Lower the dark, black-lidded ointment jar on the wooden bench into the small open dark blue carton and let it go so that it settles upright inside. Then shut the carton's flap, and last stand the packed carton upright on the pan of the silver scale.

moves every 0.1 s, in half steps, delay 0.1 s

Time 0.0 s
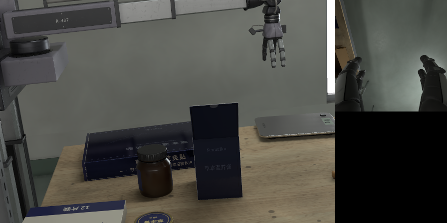C516 R596612756500600500495500600126t518426647i518574647m482574647r482426647e571550753

hold
R499500497500502493500t500506500i500494500m500494500r500506500
R497498493501504484500t500512500i500489500m500489500r500511500
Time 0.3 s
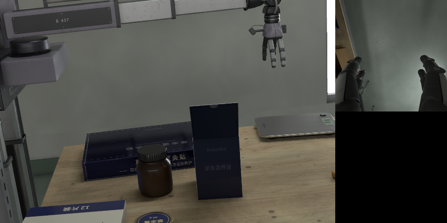C516 R597612755502600500495500600126t518427647i518573647m482573647r482427647e571550753

R491496480501508472500i500489500m500489500r500511500
R488490467503514462500t500509499i500489499m500489499r500511499
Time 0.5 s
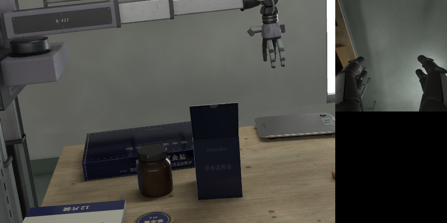C516 R596612754510599500497500600111t518437647i518564647m482564647r482436647e565550751

R482480442504522453500t500506500i500489500m500489500r500511500
R475472416507530450500t500505500i500489500m500489500r500511500
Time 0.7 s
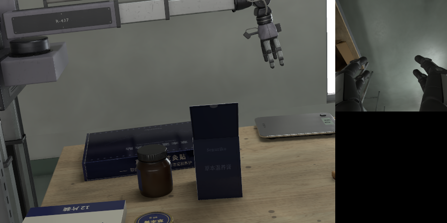C516 R595610749526596500505499600101t518441646i518558647m482558647r482442647e554550746

R468466393511538453500t500506500i500495500m500495500r500505500
R464462376513544456500t500507500i500496500m500496500r500504500
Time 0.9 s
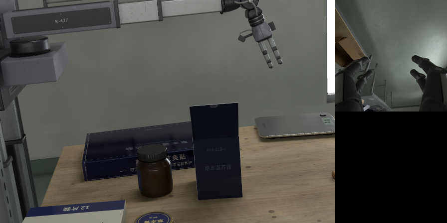C516 R592606738542591499517493598092t518444647i518552647m482552647r482448647e541550737

R462462372514544462500t500500501i500495500m500495500r500505500
R460464369518546467500t500510501i500477499m500477499r500523499
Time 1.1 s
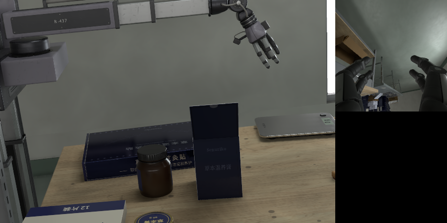C516 R589602725554584496531485594088t518447647i518551647m482551647r482449647e531550728

R456468366521546471500t500501500i500499500m500499500r500501500
R454472365522546476500t500508499i500493500m500493500r500506500
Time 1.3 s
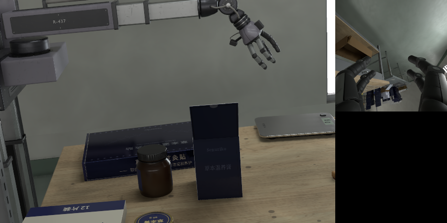C516 R584599711561579493543474586072t518452648i518539647m482539647r482461647e522550718

R453474367524546477500t500498499i500511500m500511500r500489500
R452476369525548478500
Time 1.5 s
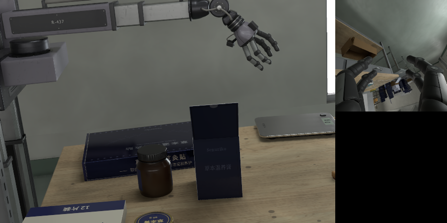C516 R580596697566574489554463576074t518453647i518543647m482543647r482457647e514550708

R451480370526548481500
R448482371528548482500
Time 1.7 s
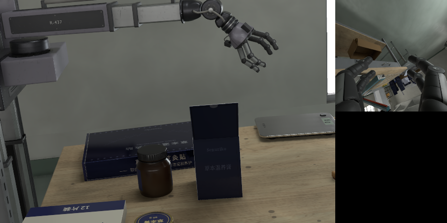C516 R575594684569571485563452562083t518450647i518549647m482549647r482451647e508550699

R446484372529546480500
R445484373529546480500
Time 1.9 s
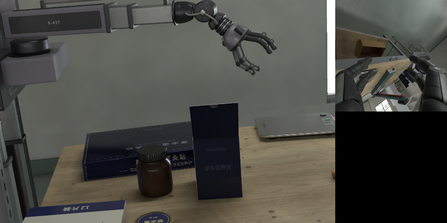C516 R569592670571568480568442545084t518450647i518550647m482550647r482451647e502550690

R443486372531548481500
R443488372533548481500
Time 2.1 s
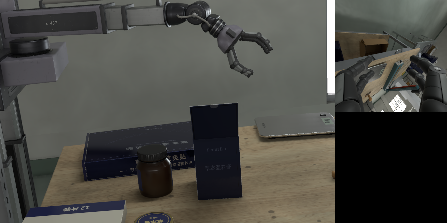C516 R563590657572565476569433527084t518450647i518550647m482550647r482450647e496550681

R440490373533548481500
R437490374533548481500
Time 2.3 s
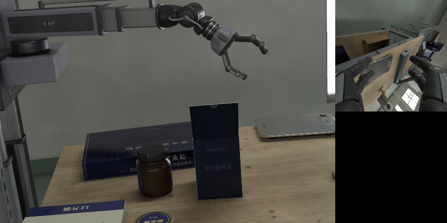C516 R557589644572563472567426506084t518450647i518550647m482550647r482450647e490550672

R436492375534548479500
R435492377534546479500
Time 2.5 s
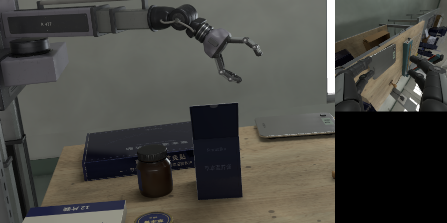C516 R550588631571562467561422485084t518450647i518550647m482550647r482450647e485550663

R433492378535546477500
R430494378535546477500
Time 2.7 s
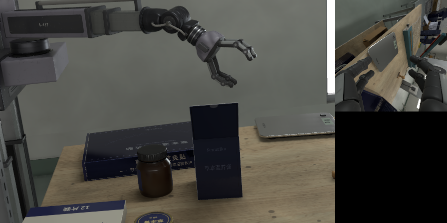C516 R543587618571560464550421466084t518450647i518550647m482550647r482450647e479550654

R429494380535546477500
R427494379536548476500
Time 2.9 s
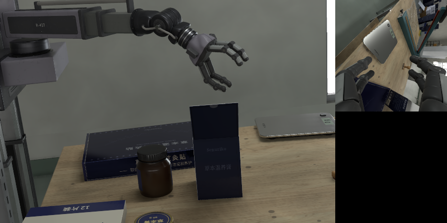C516 R536587605570560460537422449084t518450647i518550647m482550647r482450647e474550646

R425494382535546475500
R423494386535546475500
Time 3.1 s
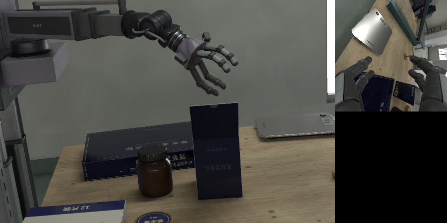C516 R528586593568559456520428434084t518450647i518550647m482550647r482450647e468550637

R420494386536546473500
R420494386534544472500
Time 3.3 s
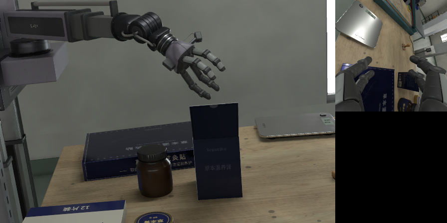C516 R520586581567558453502436424084t518450647i518550647m482550647r482450647e462550629

R416494386535544470500
R413494387533544469500
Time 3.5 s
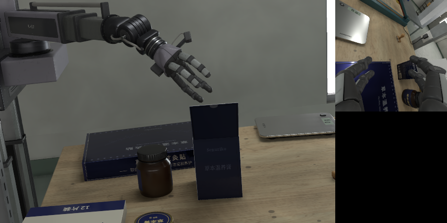C516 R511585569565557450483446417084t518450647i518550647m482550647r482450647e456550620

R411494390533544469500
R410494392532544468500
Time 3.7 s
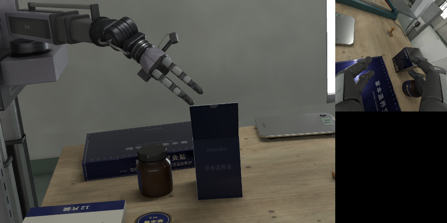C516 R502585558564556447465460416084t518450647i518550647m482550647r482450647e449550611

R411494397531542470500
R414494404528538470500
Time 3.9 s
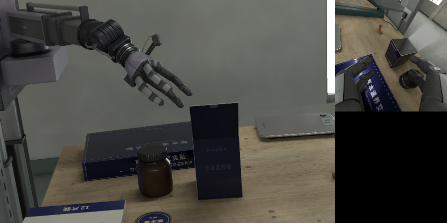C516 R493584547562555444448474418084t518450647i518550647m482550647r482450647e442550603

R423496416524532473500
R436496432519526477500
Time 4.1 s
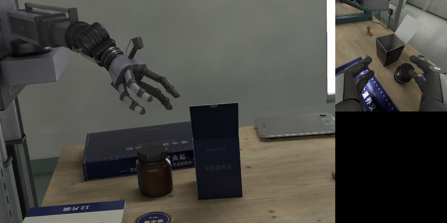C516 R484583538561554441437487423084t518450647i518550647m482550647r482450647e436550596

R452496449515520483500
R465498466509514489500
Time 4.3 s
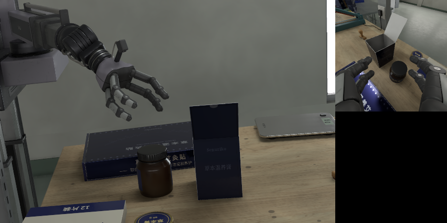C516 R479583532560553440431496428084t518450647i518550647m482550647r482450647e432550592

R481498481506510494500
R493498493
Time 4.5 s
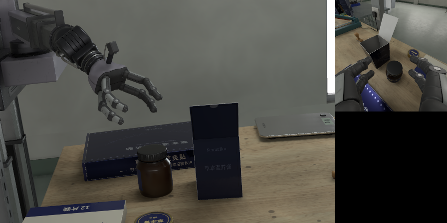C516 R477583530559553439428500430084t518450647i518550647m482550647r482450647e430550590

hold
hold
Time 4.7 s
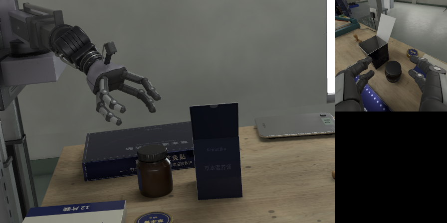C516 R476583530559553439428500431084t518450647i518550647m482550647r482450647e430550590

R500500500
R500506500
R500518500e500518500
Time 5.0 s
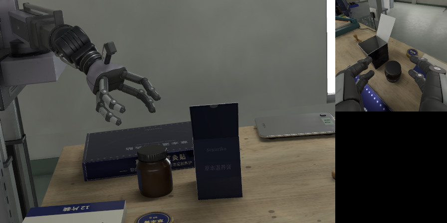C516 R476583530559553439428500431084t518450647i518550647m482550647r482450647e430551590

R500534500e500534500
R500550500e501544498
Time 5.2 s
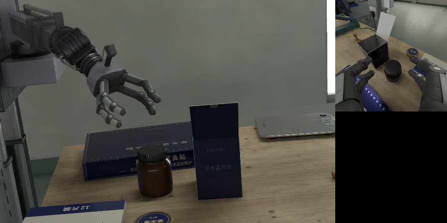C516 R476586530559553439428500431084t518450647i518550647m482550647r482450647e430553590

R500560500e502548497
R500558500e502548497
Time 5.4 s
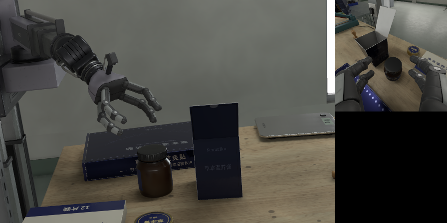C516 R476592530558554439428500431084t518450647i518550647m482550647r482450647e430559590

R500552500e501546498
R500546500e499546502
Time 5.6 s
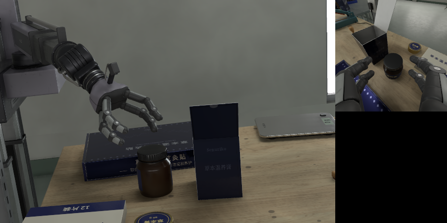C516 R476597530558554439428500431084t518450647i518550647m482550647r482450647e431564590

R500536500e496544502
R500518500e496524502
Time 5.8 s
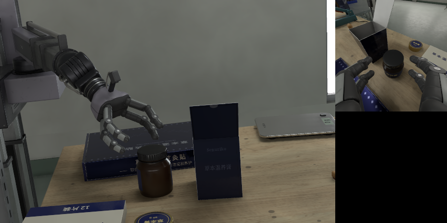C516 R476601530558553439428500431084t518450647i518550647m482550647r482450647e430568590

Re497506501
hold
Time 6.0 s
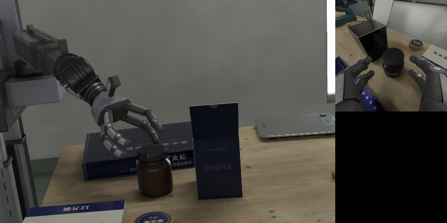C516 R476602530559553439428500431084t518450647i518550647m482550647r482450647e430569590

hold
hold
R511500486
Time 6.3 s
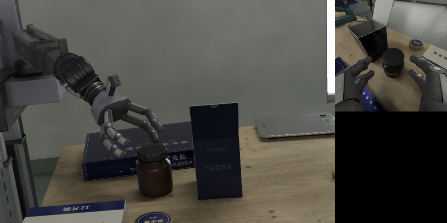C516 R476602530559553439428500431084t518450647i518550647m482550647r482450647e430569590

R524500470498500499500t500505500i500498500m500498500r500502500
R530500460t500507500i500492500m500492500r500508500
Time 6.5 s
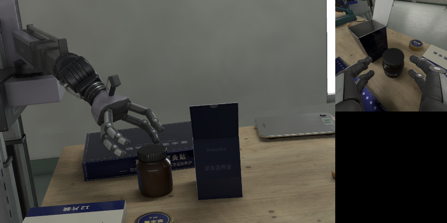C516 R478602528559553439428500431084t518450647i518550647m482550647r482450647e432569588

R529500461i500489500m500489500r500510500
R524498470t500503500i500495500m500495500r500505500
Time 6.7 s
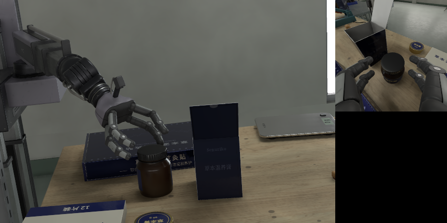C516 R481602524559552438428500431075t518455647i518546647m482546647r482454647e435569583

R518498478i500495500m500495500r500505500
R509498489
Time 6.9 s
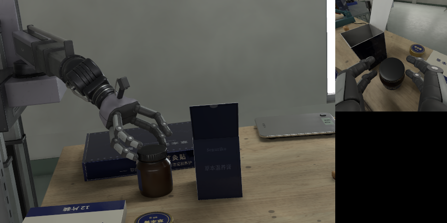C516 R483602521559552438428500431069t518456647i518541647m482541647r482458647e437569581

Rt500504500
Rt500505500i500496500m500496500r500504500
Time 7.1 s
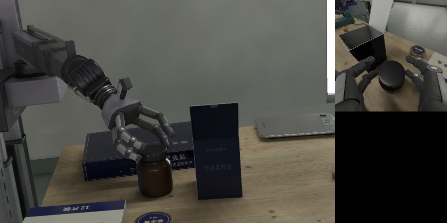C516 R484602520559552438428500431067t518456647i518540647m482540647r482460647e437569581

Rt500505500i500495500m500499500r500505500
Rt500505500m500500499
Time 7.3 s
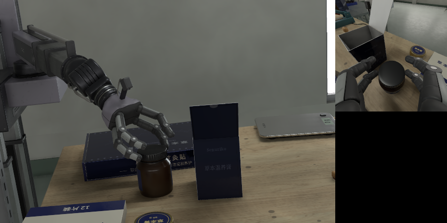C516 R484602520559552438428500431062t518460647i518538647m482540647r482462647e437569581

Rt500501500i500499500m500499500r500501500
Rt500504499i500494499m500492499r500507499
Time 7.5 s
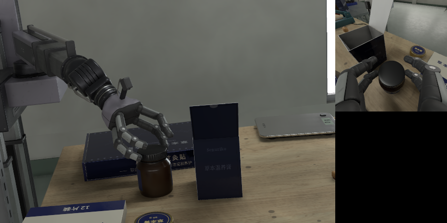C516 R484602520559552438428500431057t518463647i518535647m482540646r482463647e437569581

Rt500510498i500485497m500482498r500516497
Rt500516497i500476494m500473495r500526494
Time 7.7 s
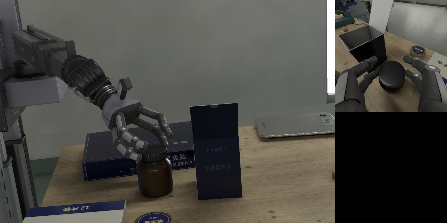C516 R484602520559552438428500431049t518466646i518531646m482539647r482463647e437569581

Rm500474494
Rt500494502i500511502m500496500r500502500
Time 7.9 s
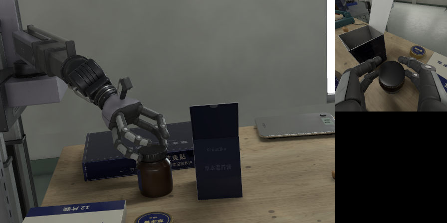C516 R484602520559552438428500431023t518477644i518516642m482538647r482464647e437569581

Rm500495500
Rr500503500
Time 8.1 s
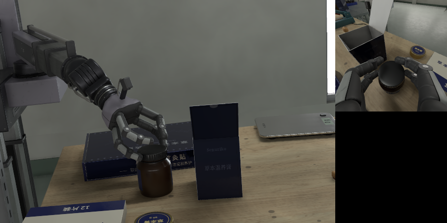C516 R484601520559552438428500431041t518469646i518526645m482538647r482462647e437569581

Rm500493499r500505499
hold
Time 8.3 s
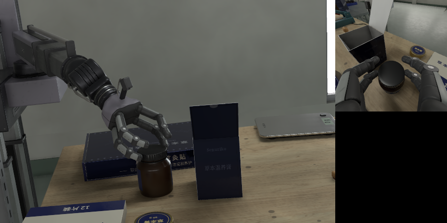C516 R484601520559552438428500431052t518466647i518533646m482538647r482462647e437569581

Rm500492499r500506499
R500492500m500491499r500507499e499492497
R500480500r500508499e499480497
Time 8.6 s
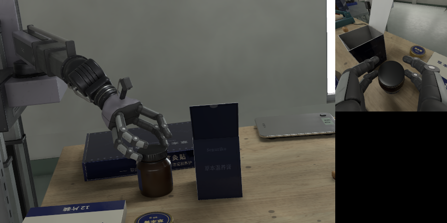C516 R484601520559552438428500431052t518466647i518534646m482538647r482462647e437569581

R500466500m500490499r500509499e498466499
R500454500m500490499e497460501
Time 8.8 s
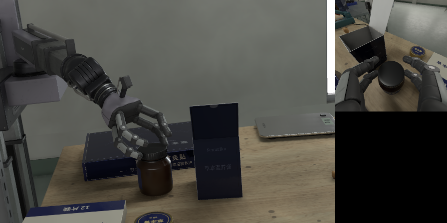C516 R484599520559552439428500431052t518466647i518534646m482538647r482462647e437566580

R500444500m500489499r500510499e496454502
R500440500m500489499r500511499e496452502
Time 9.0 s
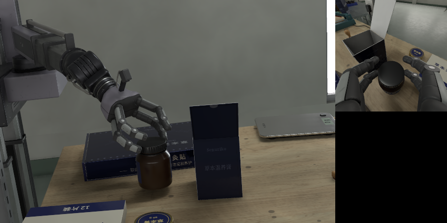C516 R484594520559552438428500431052t518466647i518534646m482537647r482462647e437561581

R499442502m500488499e496452502
R499444502r500512499e497452501
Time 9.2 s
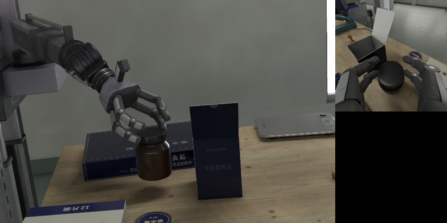C516 R484589520559551438428500431052t518466647i518534646m482537647r482462647e437556581

R499448502m500487499r500513499e498454499
R500448500m500487498e498454499
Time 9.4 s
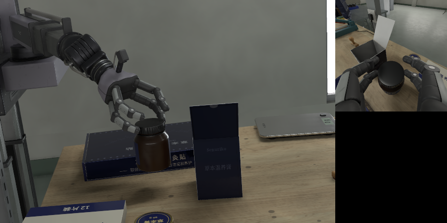C516 R484583520560551438428500431052t518466647i518534646m482537647r482462647e437551581

R500446500r500514498e498454499
R500448500m500486498r500515498e498454499
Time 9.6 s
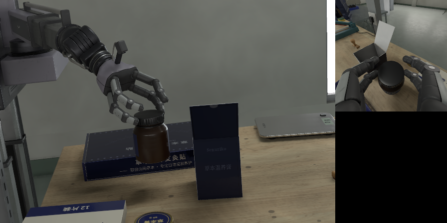C516 R484578520559551438428500431052t518466647i518534646m482537647r482462647e437546581

R499448502m500486497e498454499
R500448500m500485497r500516497e498454499
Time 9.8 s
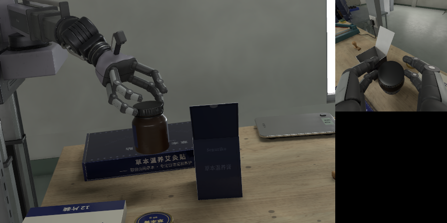C516 R484573520559551438428500431052t518466647i518534646m482537647r482462647e437541581

R500450500r500517497e500454500
R500460500m500485497e502454497
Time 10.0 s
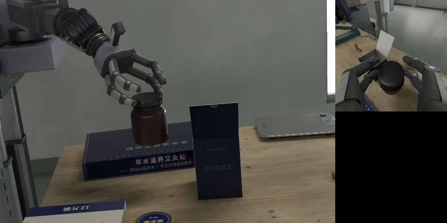C516 R484568520559551438428500431052t518466647i518534646m482537647r482462647e437536581

R501474503m500484496r500518496e502468497
hold
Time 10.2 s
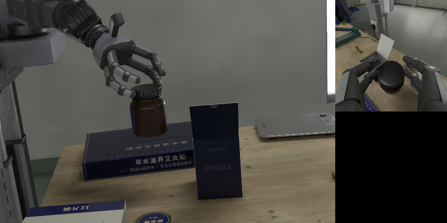C516 R484565520559552439428500431052t518466647i518534646m482537647r482462647e437532580

R500500500m500483496r500519496
hold
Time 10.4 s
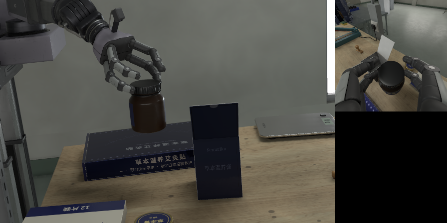C516 R484564520559553439428500431052t518466647i518534646m482537647r482463647e437532581

Rm500482497r500519496
Rm500481497
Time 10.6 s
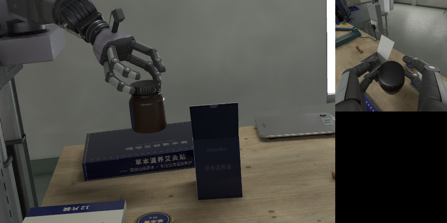C516 R484564520559553439428500431052t518466647i518534646m482537647r482463647e437532580

R504498500m500481496r500520495
R519498500m500480496
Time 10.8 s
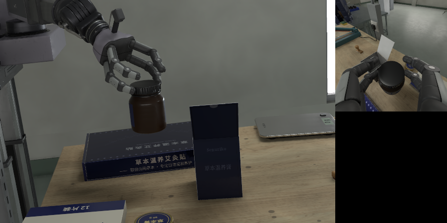C516 R484564520559552438428500431052t518466647i518534646m482537647r482463647e438532580

R539500498r500521495
R558500494m500479496
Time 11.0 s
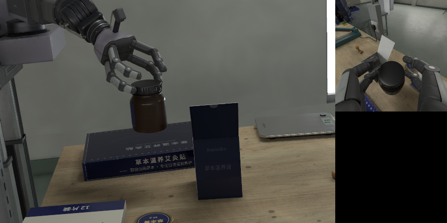C516 R486564520559552438428500431052t518466647i518534646m482537647r482463647e441532580

R571500492
R580500493m500478495r500522495
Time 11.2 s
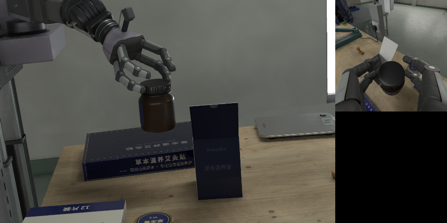C516 R493564519559552438428500431052t518466647i518534646m482537647r482463647e447532579

R582498493m500477495
R580498493
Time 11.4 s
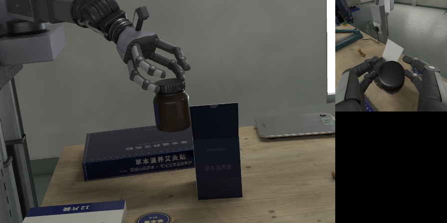C516 R501564518559553438428500431052t518466647i518534646m482537647r482463647e455532578

R568498493501502498500m500476495r500523495
R557498496
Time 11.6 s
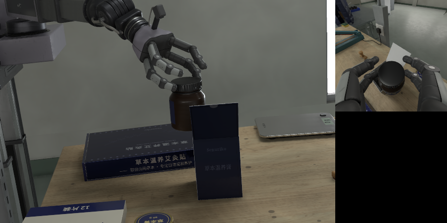C516 R509564517559552438428500431052t518466647i518534646m482537647r482463647e462532577

R544500497m500475495
R532500499r500524495
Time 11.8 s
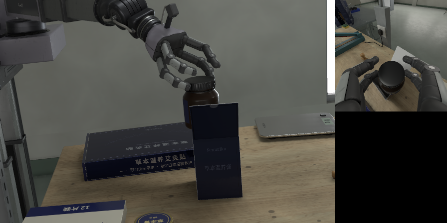C516 R515564517559552438427500431052t518466647i518534646m482537647r482463647e467532576

R520498498m500474494
R510498499r500525494
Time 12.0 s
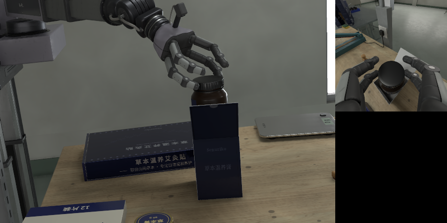C516 R518564516559552438427501431052t518466647i518534646m482537647r482463647e469532575

Rm500474494
R499500502m500473494r500526494
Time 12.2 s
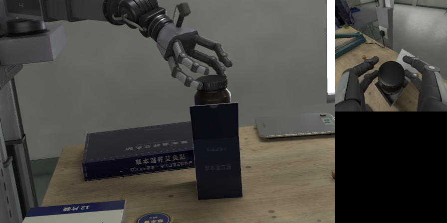C516 R519564516559552438427500431052t518466647i518534646m482537647r482463647e469532575

hold
R499502502m500472494
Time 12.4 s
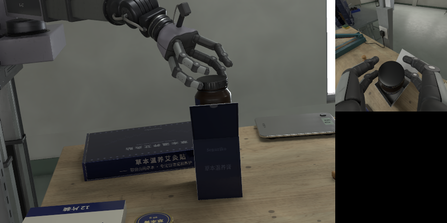C516 R519564516559552438427501431052t518466647i518534646m482537647r482463647e469532576

R500510500r500527494e500510500
R500524500m500472493r500527493e500526500
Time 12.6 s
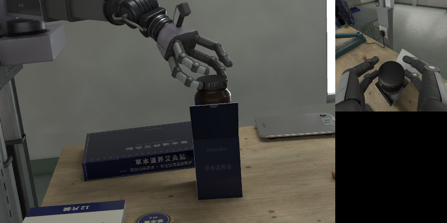C516 R519564516559553438427500431052t518466647i518534646m482537647r482463647e469532575

R500542500m500471493r500528493e500538500
R499554502e503546499
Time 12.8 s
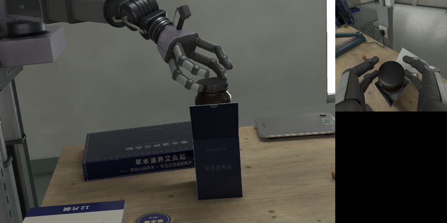C516 R519567516559552438427501431052t518466647i518534646m482537647r482463647e469536575

R499560502r500529493e504548498
R500556500e503546499
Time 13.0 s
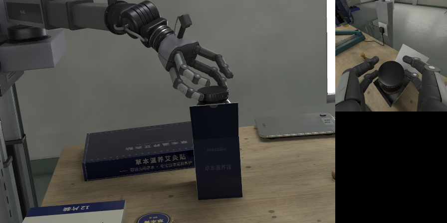C516 R519573516558553439427500431052t518466647i518534646m482537647r482463647e469542575

R500554500m500470492e501546498
R500550500497500498500r500530492e500546500
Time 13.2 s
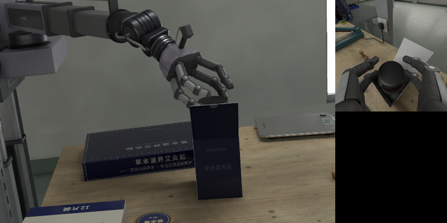C516 R519578516558554439427500431052t518466647i518534646m482537647r482463647e470546575

R499552502m500469492e500546500
R499550502r500531492e499546502
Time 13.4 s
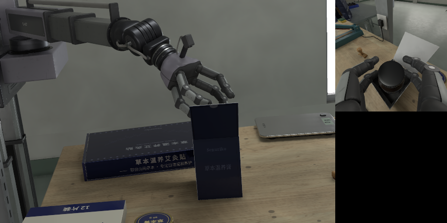C516 R519583516558554439427500431052t518466647i518534646m482537647r482463647e470551575

R499542502e498546503
R500526500m500468491e498532503
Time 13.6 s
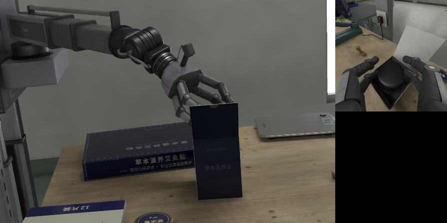C516 R519588516558553439427500431052t518466647i518534646m482537647r482463647e469556575

Rr500532491
hold
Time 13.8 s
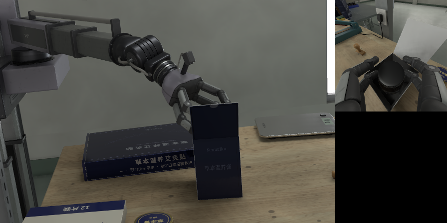C516 R519591516558552438427500431052t518466647i518534646m482537647r482463647e469558576

Rm500467491r500533491
hold
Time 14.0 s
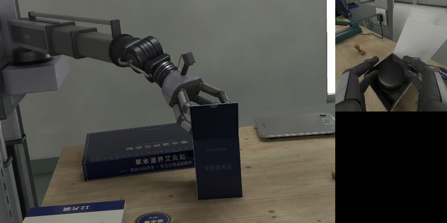C516 R519590516558552438427500431052t518466647i518534646m482537647r482463647e469558576

Rm500467490
Rt500495499i500506500m500472492r500529492
Rt500489499i500511500m500478494r500523494
Rt500489499i500512500m500480495r500520495
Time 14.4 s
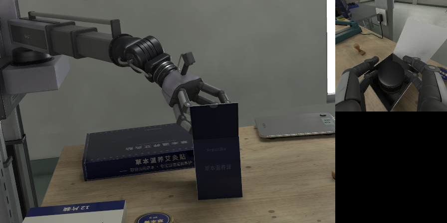C516 R519590516558552438427500431057t518463647i518536646m482536647r482463647e469558576

Rt500492500m500482496r500518496
Rm500484496r500517496
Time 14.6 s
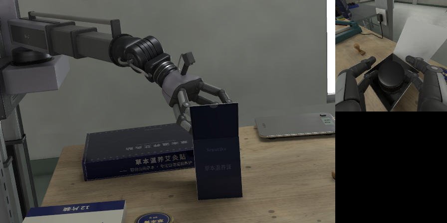C516 R519590516558552438427500431072t518456646i518544646m482537646r482463646e469558576

Rm500485497r500515497
Rm500487497r500513497
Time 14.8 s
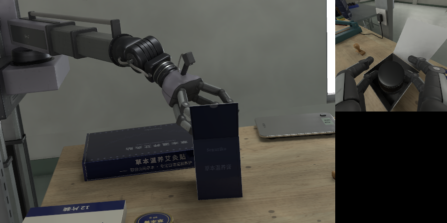C516 R519590516558552438427500431077t518453646i518546646m482537646r482463646e469558576

Rm500488498r500511498
Rm500490498r500510498
Rm500492499r500508499
Rm500494499r500507499
Rm500495499r500505499
Rm500497500r500504500
Rm500498500r500502500
Rm500499500r500501500
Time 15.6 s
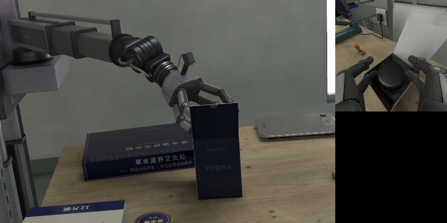C516 R519590516558552438427500431077t518453646i518546646m482538646r482462646e469558576

Rm500501500r500499500
Rm500502500r500498500
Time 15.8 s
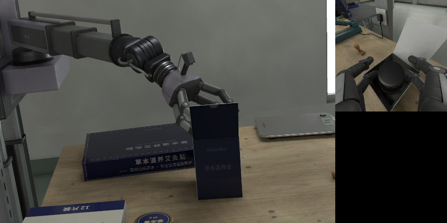C516 R519590516558552438427500431077t518453646i518546646m482539646r482461646e469558576

Rm500503500r500497500
Rm500506500r500494500
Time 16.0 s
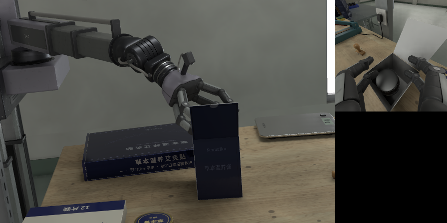C516 R519590516558552438427500431077t518453646i518546646m482540646r482460646e469558576

Rm500506500r500494500
hold
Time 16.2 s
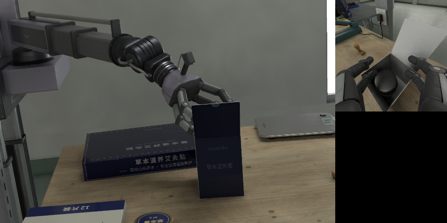C516 R519590516558552438427500431077t518453646i518546646m482543646r482457646e469558576

Rm500504500r500497500
R497496501498498499500t500497500i500504500m500508500r500495500
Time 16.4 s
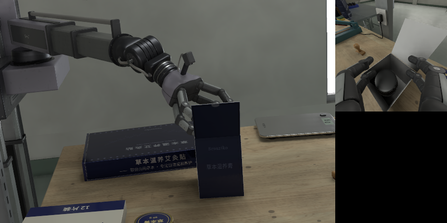C516 R519590517558552438427500431077t518453646i518546646m482544646r482455646e469558576

R491484504494492494500t500491500i500509500m500515500r500490500
R482474506490486489500t500497500i500504500m500509500r500496500
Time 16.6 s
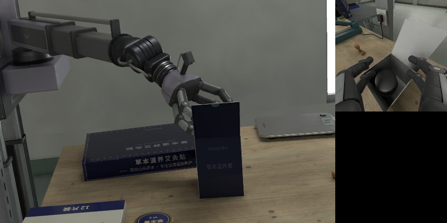C516 R518589517561550438429500430083t518450646i518549646m482550647r482451647e468558576

R475466506488478485500t500494500i500507500m500508500r500493500
R470468503488472485500t500491500i500510500m500507500r500490500
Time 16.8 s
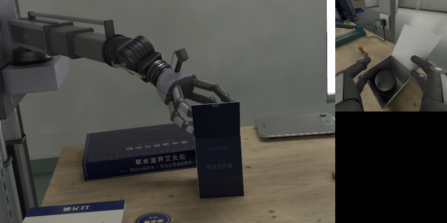C516 R516586518567545441434500425089t518448646i518552646m482556647r482448647e462558575

R467474496490470489500t500485500i500515500m500512500r500485500
R466478490492468490500t500483500i500517500m500515500r500482500
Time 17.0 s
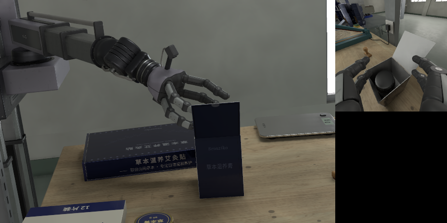C516 R513583518575540447442500418105t518439647i518561647m482561647r482440647e455558572

R467482489495466492500t500490501i500513500m500513500r500486500
R468484487495464492500
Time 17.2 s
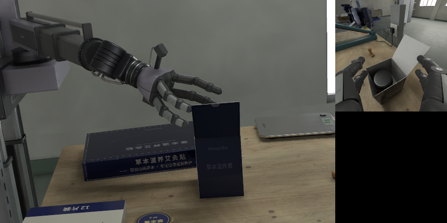C516 R510581517582537456452500412126t518429647i518571647m482572647r482428647e448558567

R468484487497464493500t500497500r500498500
R468484487498464492500
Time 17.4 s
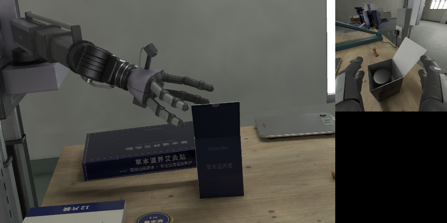C516 R506579516588534466464500407126t518428647i518574647m482575647r482425647e443558560

R468486487498466492500
R468486487498468492500
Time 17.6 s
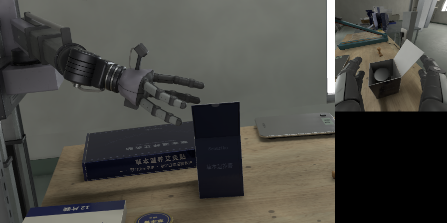C516 R503577515592531477475500403126t518426647i518574647m482575647r482426647e438558553

R472488487499472494500
R479492492499478494500
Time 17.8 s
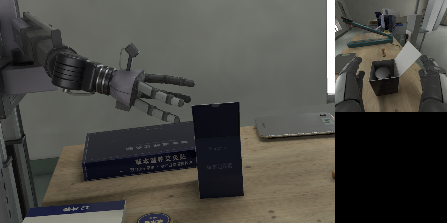C516 R500576514595529486486500401126t518426647i518574647m482574647r482426647e434558546

R487494494499484497500
R492496497501490498500
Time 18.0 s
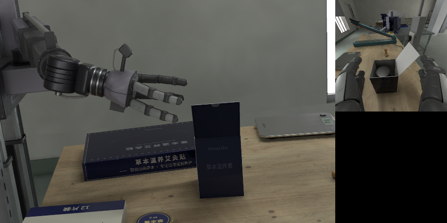C516 R499575513596528492492500400126t518426647i518574647m482574647r482426647e432558542

hold
hold
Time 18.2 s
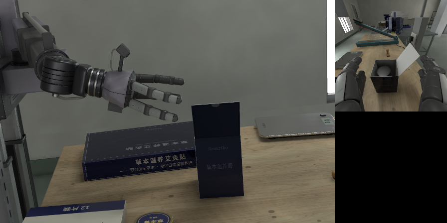C516 R498575513596528494494500400126t518426647i518574647m482574647r482426647e432558541

hold
R509502475499500502500
R520504453499498502500
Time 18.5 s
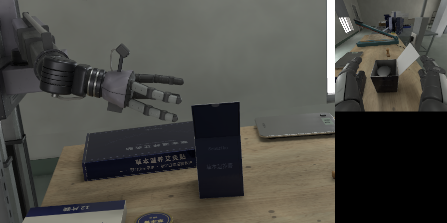C516 R498575513596528494494500400126t518426647i518574647m482574647r482426647e432558539

R548506457
R571504481
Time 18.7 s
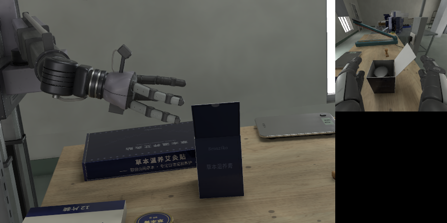C516 R501576507596529495494500400126t518426647i518574647m482574647r482426647e436558534

R569498515
R546492540499500497500
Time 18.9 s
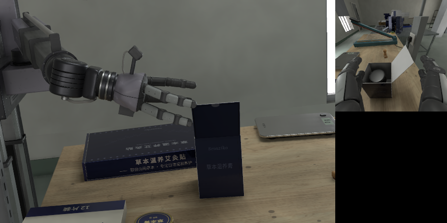C516 R509576506596529495495500400126t518426647i518574647m482574647r482426647e443558534

R522486559499500494500
R513486567500500493500
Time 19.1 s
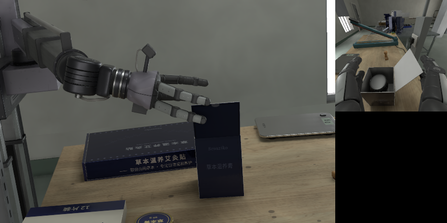C516 R513575511596527495495500400126t518426647i518574647m482574647r482426647e445558539

R504488569500500493500
R503490568
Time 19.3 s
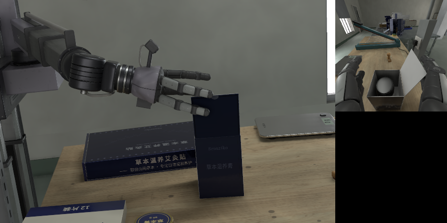C516 R514574518597525495495500400126t518426647i518574647m482574647r482426647e445558546

R503498568500500500500
R505510564501500506500
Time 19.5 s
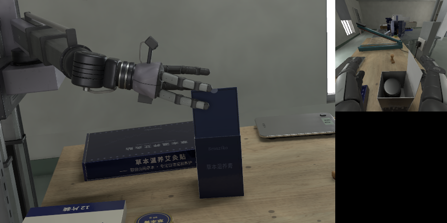C516 R514573525597524495494500400126t518426647i518574647m482574647r482426647e445558553

R504522561501500510500
R504530557500500514500
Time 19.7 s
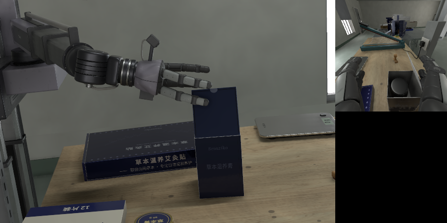C516 R515574532596526495494500400126t518426647i518574647m482574647r482426647e445558560

R506536546500500519500
R508536533500500519500
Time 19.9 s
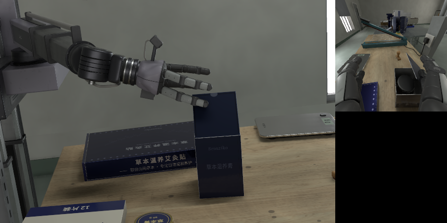C516 R515577538595532494494500400126t518426647i518574647m482574647r482426647e447558565

R505532522501500517500
R502526515502500515500
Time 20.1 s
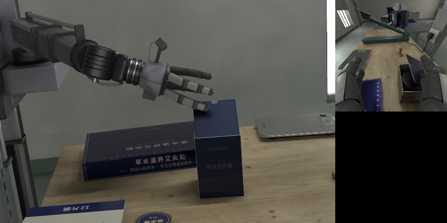C516 R516581541592538494494499400126t518426647i518574647m482574647r482426647e448558567

R502520508503498511500
R502514504500498507500
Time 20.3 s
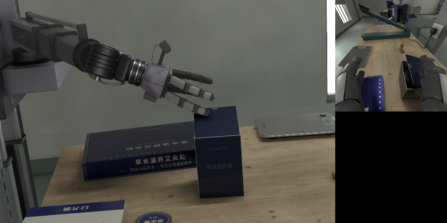C516 R516584542590542495494500400126t518426647i518574647m482574647r482426647e449558568

R503514502500500504500
R502512504500500504500
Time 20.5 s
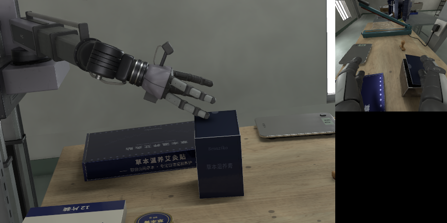C516 R516585542589544495495500400126t518426647i518574647m482574647r482426647e450558568

R501512503501500506500
R501508503501500506500
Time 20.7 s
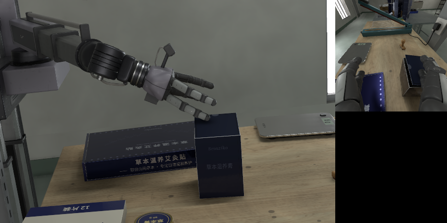C516 R516586543589546495495500400126t518426647i518574647m482574647r482426647e450558568

R501508503500500507500
R501510503500500507500
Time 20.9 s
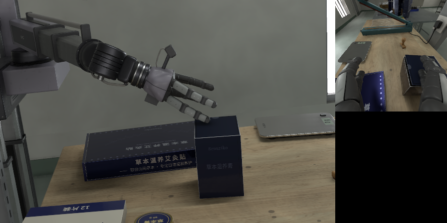C516 R516587543588547495495500400126t518426647i518574647m482574647r482426647e451558568

R502510501501500506500
R502510501500500504500
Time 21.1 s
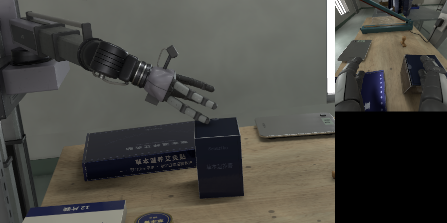C516 R516588543587550495495500400126t518426647i518574647m482574647r482426647e452558568

R500506500
R498498499500500500500
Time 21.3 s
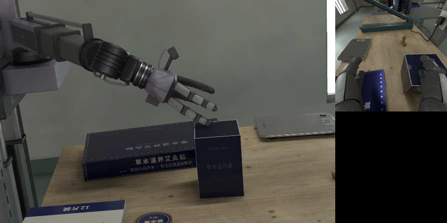C516 R516589543586551495495500400126t518426647i518574647m482575647r482426647e452558568

R495484490501500491500m500499500
R490472475501500484500
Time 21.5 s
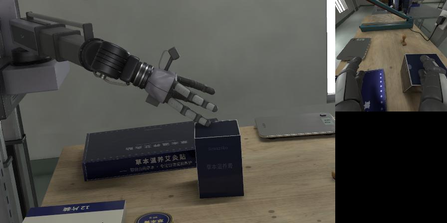C516 R516589543586550495495500400126t518426647i518574647m482575647r482426647e451558568

R478476444499500487500
R469488417
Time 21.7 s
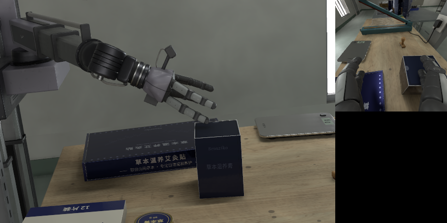C516 R515586540589545495495500400126t518426647i518574647m482573647r482426647e448558563

R466498411
R472502424
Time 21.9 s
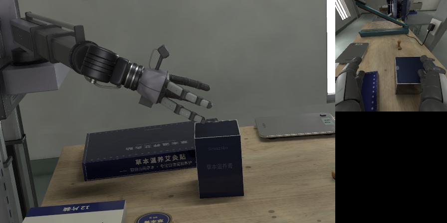C516 R511585530590544495495499400126t518426647i518574647m482573647r482426647e446558554

R478502444
R486502463
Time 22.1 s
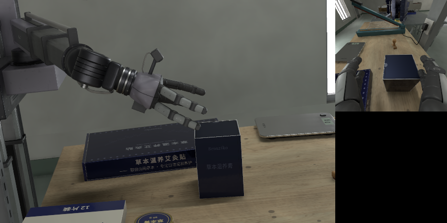C516 R509585523590544495495500400126t518426647i518574647m482574647r482426647e444558548

hold
R499500494
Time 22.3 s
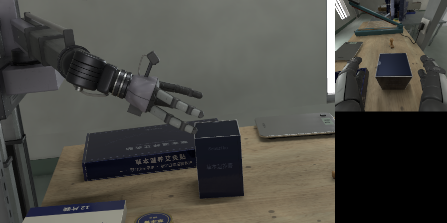C516 R507585520590544495495500400126t518426647i518574647m482574647r482426647e443558546

R500500500
hold
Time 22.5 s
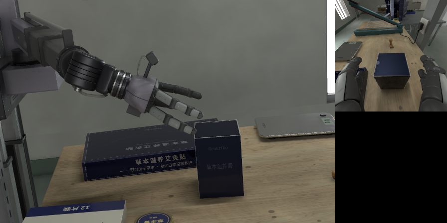C516 R507585520590544495495500400126t518426647i518574647m482574647r482426647e443558546

R500504500501500503500
R506514499502500508500
R510526499502500515500
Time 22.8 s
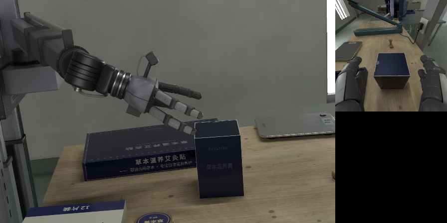C516 R507586520589545495495500400126t518426647i518574647m482574647r482426647e444558546

R514534500502500520500
R517536499501502522500
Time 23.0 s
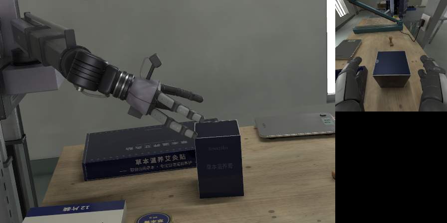C516 R508589519586550496495500400126t518426647i518574647m482574647r482426647e447558545

R517536499501502522500
R515534498501500522500
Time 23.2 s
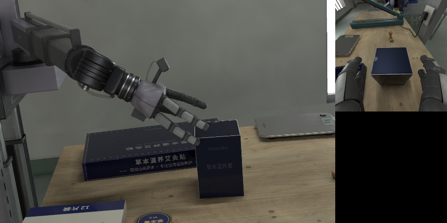C516 R510593519582556495494500400126t518426647i518574647m482574647r482426647e451558545

R514534497501500522500
R515532498502500520500t500503500i500497500m500498500r500503500
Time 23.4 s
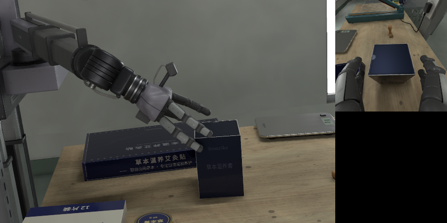C516 R511596519578562496494500400126t518426647i518574647m482574647r482426647e454558545

R512524500502500515500t500508500i500492500m500492500r500508500
R507518500501500513500t500508501i500495501m500495501r500505501
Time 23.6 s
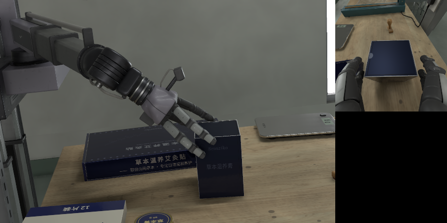C516 R513600519574568496494500400126t518428647i518572647m482572647r482428647e458558544

R503510499t500504501i500494502m500493502r500506502
Rt500499499i500499499m500500499r500501499
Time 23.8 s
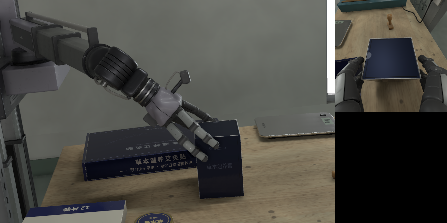C516 R513601519571570496494500400118t518434647i518568647m482568647r482432647e459558544

Rt500501499i500498499m500498499r500502499
Rt500504499i500497498m500497498r500503498
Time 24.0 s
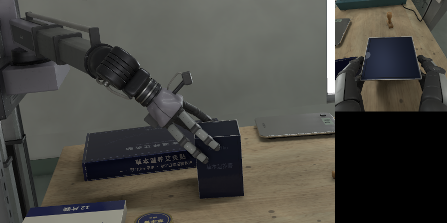C516 R514602519571571496494500400116t518433647i518565648m482566648r482434648e459558544

Rt500510500i500492499m500491499r500508499
Rt500511500i500489500m500489500r500511500
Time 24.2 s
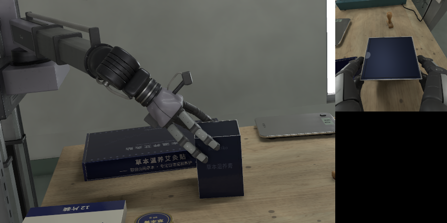C516 R514602519571571496494500400112t518436647i518564647m482564647r482436647e459558544

Rt500500501i500497501m500497501r500503501
Rt500503501i500492502m500493502r500507502
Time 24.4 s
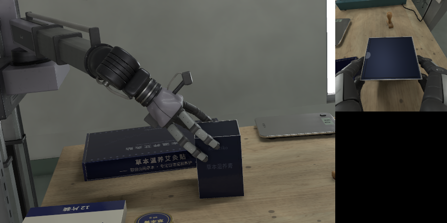C516 R514602519571571496494500400102t518441646i518559646m482559646r482441646e459558544

Rt500507502i500486502m500486502r500514502
Rt500510501i500484502m500484502r500517502
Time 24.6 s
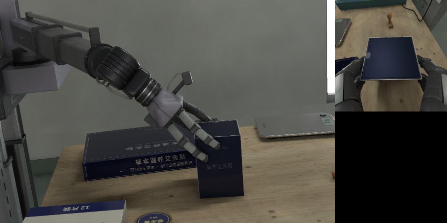C516 R513601519571571496494500400102t518440647i518558647m482558647r482441647e459558544

Ri500485501m500485501r500516501
hold
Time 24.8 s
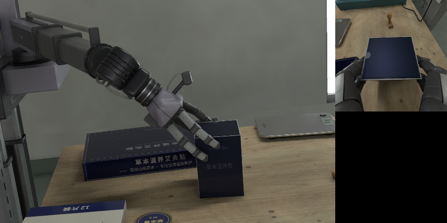C516 R513601519571571496494500400099t518442648i518557647m482557647r482443647e459558544

hold
R500496500
R500482500e502482501
R500464500e500466500
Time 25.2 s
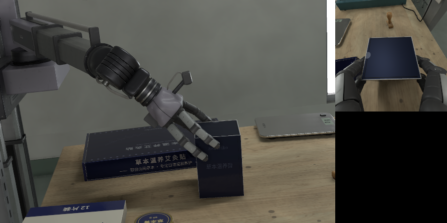C516 R514600519571571496494500400099t518442648i518557647m482557647r482443647e459557544

R500448500e497456501
R500440500e494454501
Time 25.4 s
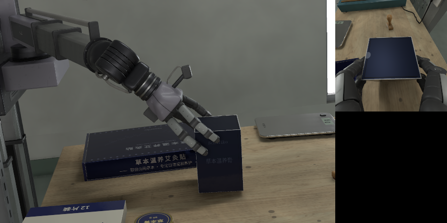C516 R514596519571570496494500400099t518442648i518557647m482557647r482443647e459552544

R500438500e493452503
R499442502e496454502
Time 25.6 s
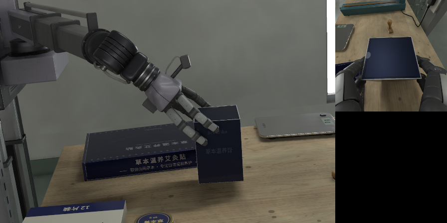C516 R514590519572569496494500400099t518442648i518557647m482557647r482443647e459547544

R497454501e502454501
R498472499e504468500
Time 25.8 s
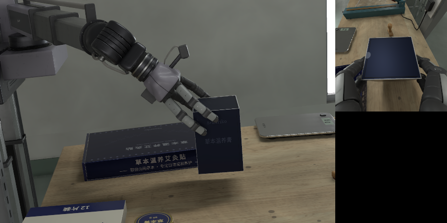C516 R514585519571570496494500400099t518442648i518557647m482557647r482443647e459542544

R500490500
hold
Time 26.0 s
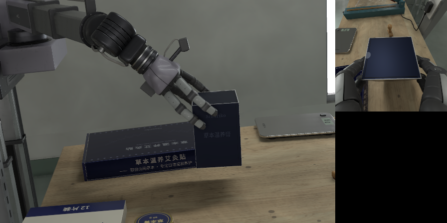C516 R514584519571571496494500400099t518442648i518557647m482557647r482443647e459540544

hold
hold
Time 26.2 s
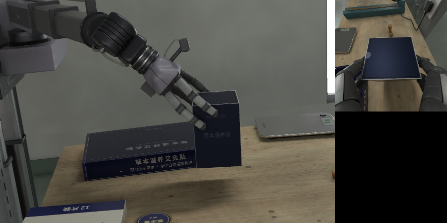C516 R514584519570571496494500400099t518442648i518557647m482557647r482443647e459540544

R509498515
R524498534
R538498557
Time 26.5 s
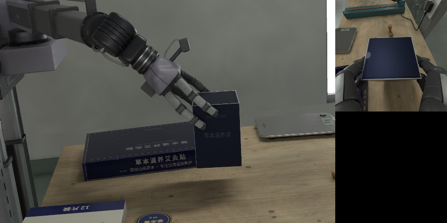C516 R515584521571571496494500400099t518442648i518557647m482557647r482443647e461540547

R546498569
R553498581
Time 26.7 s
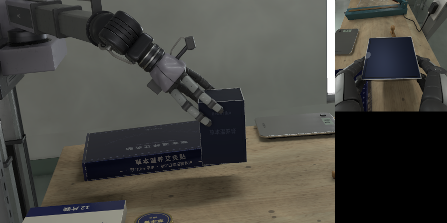C516 R519584527571571496494500400099t518442648i518557647m482557647r482443647e465540553

R559498587
R561498588
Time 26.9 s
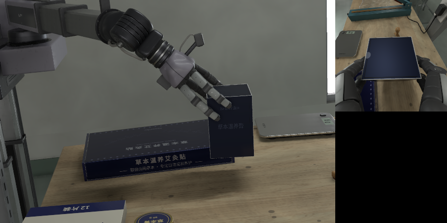C516 R525584535571571496494500400099t518442648i518557647m482557647r482443647e470540561

R561498590
R560498589
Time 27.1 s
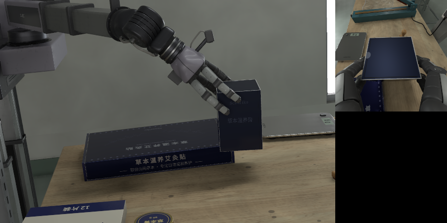C516 R531584544571571496494500400099t518442648i518557647m482557647r482443647e476540570

R560498589
R560498589
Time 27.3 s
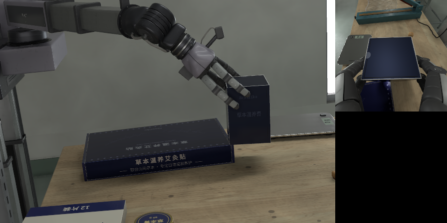C516 R538584553571571496494500400099t518442648i518557647m482557647r482443647e481540578

R561498590
R560498589
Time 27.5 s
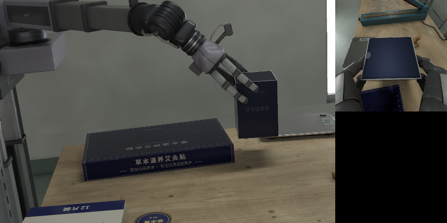C516 R544584563571571496494500400099t518442648i518557647m482557647r482443647e486540587

R561498588501502498500
R560498589
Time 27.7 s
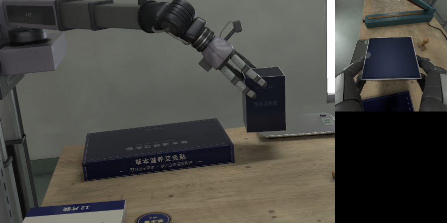C516 R550584572571571496494500400099t518442648i518557647m482557647r482443647e492540595

R559498587
R557500585
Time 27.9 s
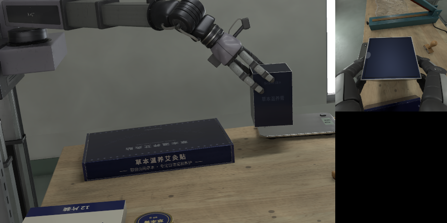C516 R557584581571571495493500400099t518442648i518557647m482557647r482443647e497540604

R553500578
R544498565
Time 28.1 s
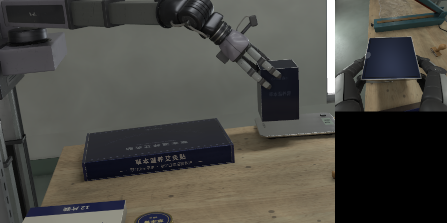C516 R563584590571571495493500400099t518442648i518557647m482557647r482443647e502541611

R536496551
R526498538
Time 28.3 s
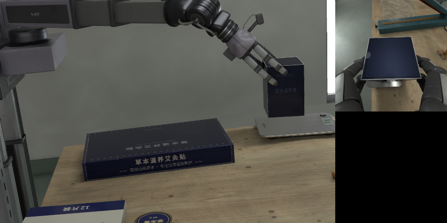C516 R567584596571570495493500400099t518442648i518557647m482557647r482443647e505541616

R518498528
R506498513
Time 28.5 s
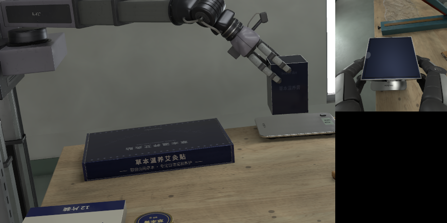C516 R570584599571570495493501400099t518442648i518557647m482557647r482443647e507541618

hold
hold
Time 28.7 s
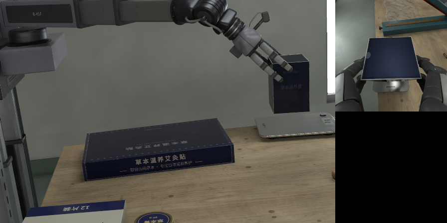C516 R570584600571570495493501400099t518442648i518557647m482557647r482443647e507541619

R500498500
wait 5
R500502500
R500516500e499516502
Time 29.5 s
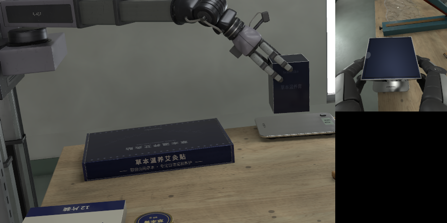C516 R570584600571570496493501400099t518442648i518557647m482557647r482443647e507541619

R500534500e499534502
R498548499498500499500e501544503
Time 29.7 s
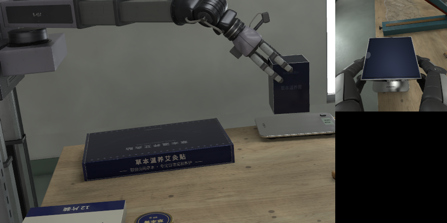C516 R571586600571570496493501400099t518442648i518557647m482557647r482443647e507544619

R497552501e502548501
R499548502e499548502
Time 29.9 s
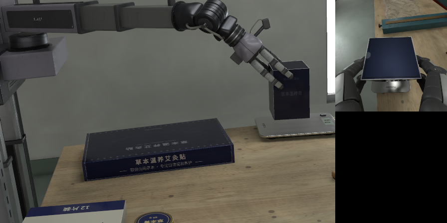C516 R570591600571571495493500400099t518442648i518557647m482557647r482443647e507549619

R500534500e498536499
hold
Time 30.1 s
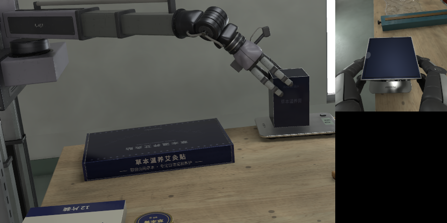C516 R570596600571570495493500400099t518442648i518557647m482557647r482443647e507554619

hold
hold
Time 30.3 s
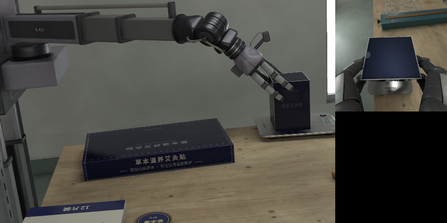C516 R570597600571570495493500400099t519442648i518557647m482557647r482443647e507554619

hold
Ri500487501m500487501r500514501
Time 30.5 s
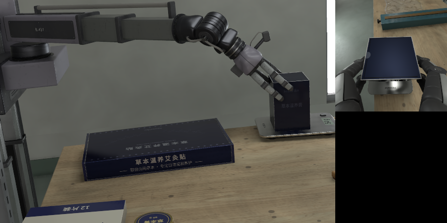C516 R570597600571570495493500400099t519442648i518557647m482557647r482443647e507554619

Rt500503501i500494501m500494501r500507501
Rt500499500i500501500m500501500r500499500
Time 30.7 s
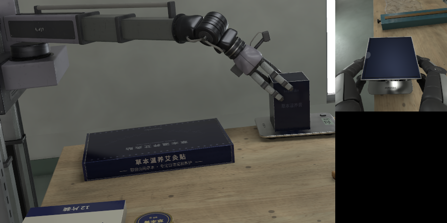C516 R570597600571570495493500400099t518442648i518557647m482557647r482443647e507554619

hold
Rt500499500i500501500m500501500r500498500
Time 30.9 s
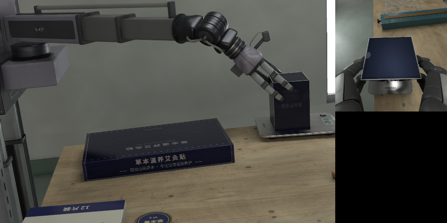C516 R570597600571570495493500400102t519441648i518558647m482558647r482441647e507554619

Rt500498500i500502500m500502500r500498500
Rt500497500i500503500m500503500r500497500
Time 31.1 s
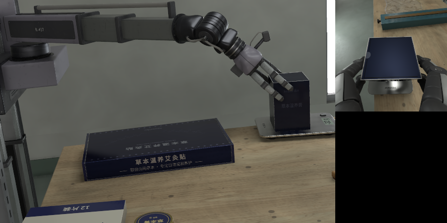C516 R570597600571570495493500400103t519440647i518559647m482559647r482440647e507554619

Rt500494500i500506500m500506500r500495500
Rt500496500i500505500m500504500
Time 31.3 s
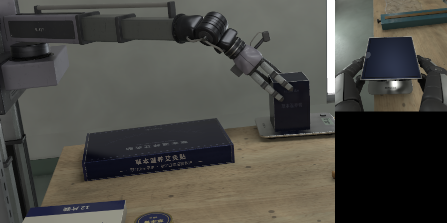C516 R570597600571570495493500400107t519438647i518561647m482561647r482439647e507554619

Rt500498499i500503499m500503499
hold
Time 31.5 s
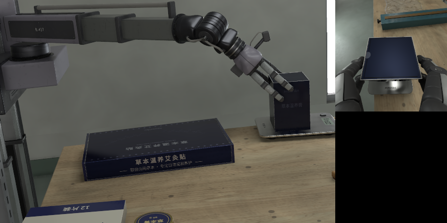C516 R570597600571570495493500400115t519434647i518565647m482564647r482435647e507554619

R489494503500500496500t500495499i500506499m500506499r500495499
R472482504500500488500i500506500m500506500r500494500
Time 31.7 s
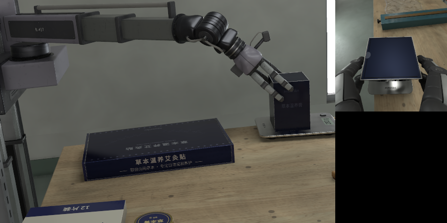C516 R570597600571570495493500400114t519435647i518565647m482565647r482435647e506554619

R451468503498500480500
R434456504498500473500r500498500
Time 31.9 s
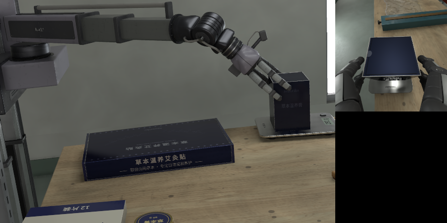C516 R567595601575566495493500400124t519430646i518570646m482570646r482430647e499554620

R427448504499500468500
R429444505499500468500
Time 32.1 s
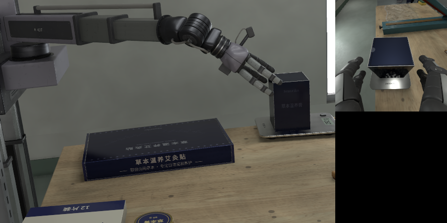C516 R560590601581558495493500400125t519429646i518571647m482571647r482429647e489554621

R434446504497500470500
R441452503498500473500
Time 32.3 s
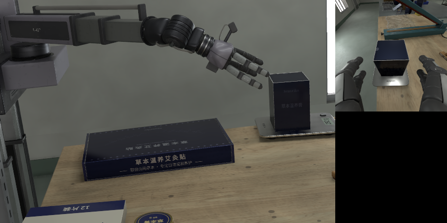C516 R553584602587548494493500400125t519429646i518571647m482571647r482429647e479554623

R456460503499500478500
R468470501498500485500
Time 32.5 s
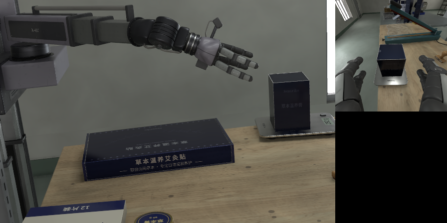C516 R547579602591541494493500400125t519429646i518571647m482571647r482429647e472554624

R481482500499500490500
hold
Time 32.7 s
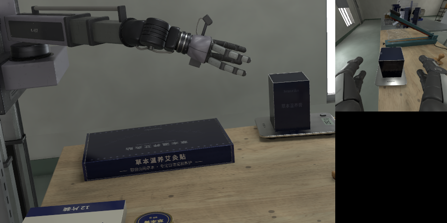C516 R544576602593536494493500400125t519429646i518571647m482571647r482429647e469554624

hold
hold
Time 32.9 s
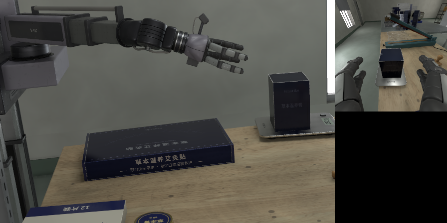C516 R544575602593535494493500400125t519429646i518571647m482571647r482429647e469554624

hold
hold
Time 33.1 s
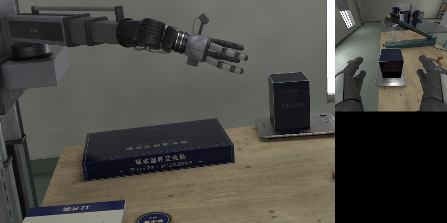C516 R544575602593535494493500400125t519429646i518571647m482571647r482429647e469554624

hold
hold
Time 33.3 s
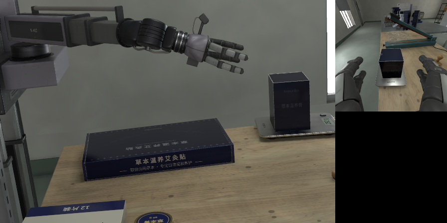C516 R544575602593535494493500400125t519429646i518571647m482571647r482429647e469554624

hold
hold
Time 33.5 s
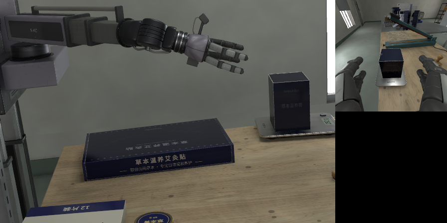C516 R544575602593535494493500400125t519429646i518571647m482571647r482429647e469554624

hold
hold
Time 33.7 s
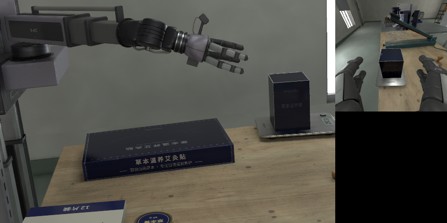C516 R544575602593535494493500400125t519429646i518571647m482571647r482429647e469554624

done
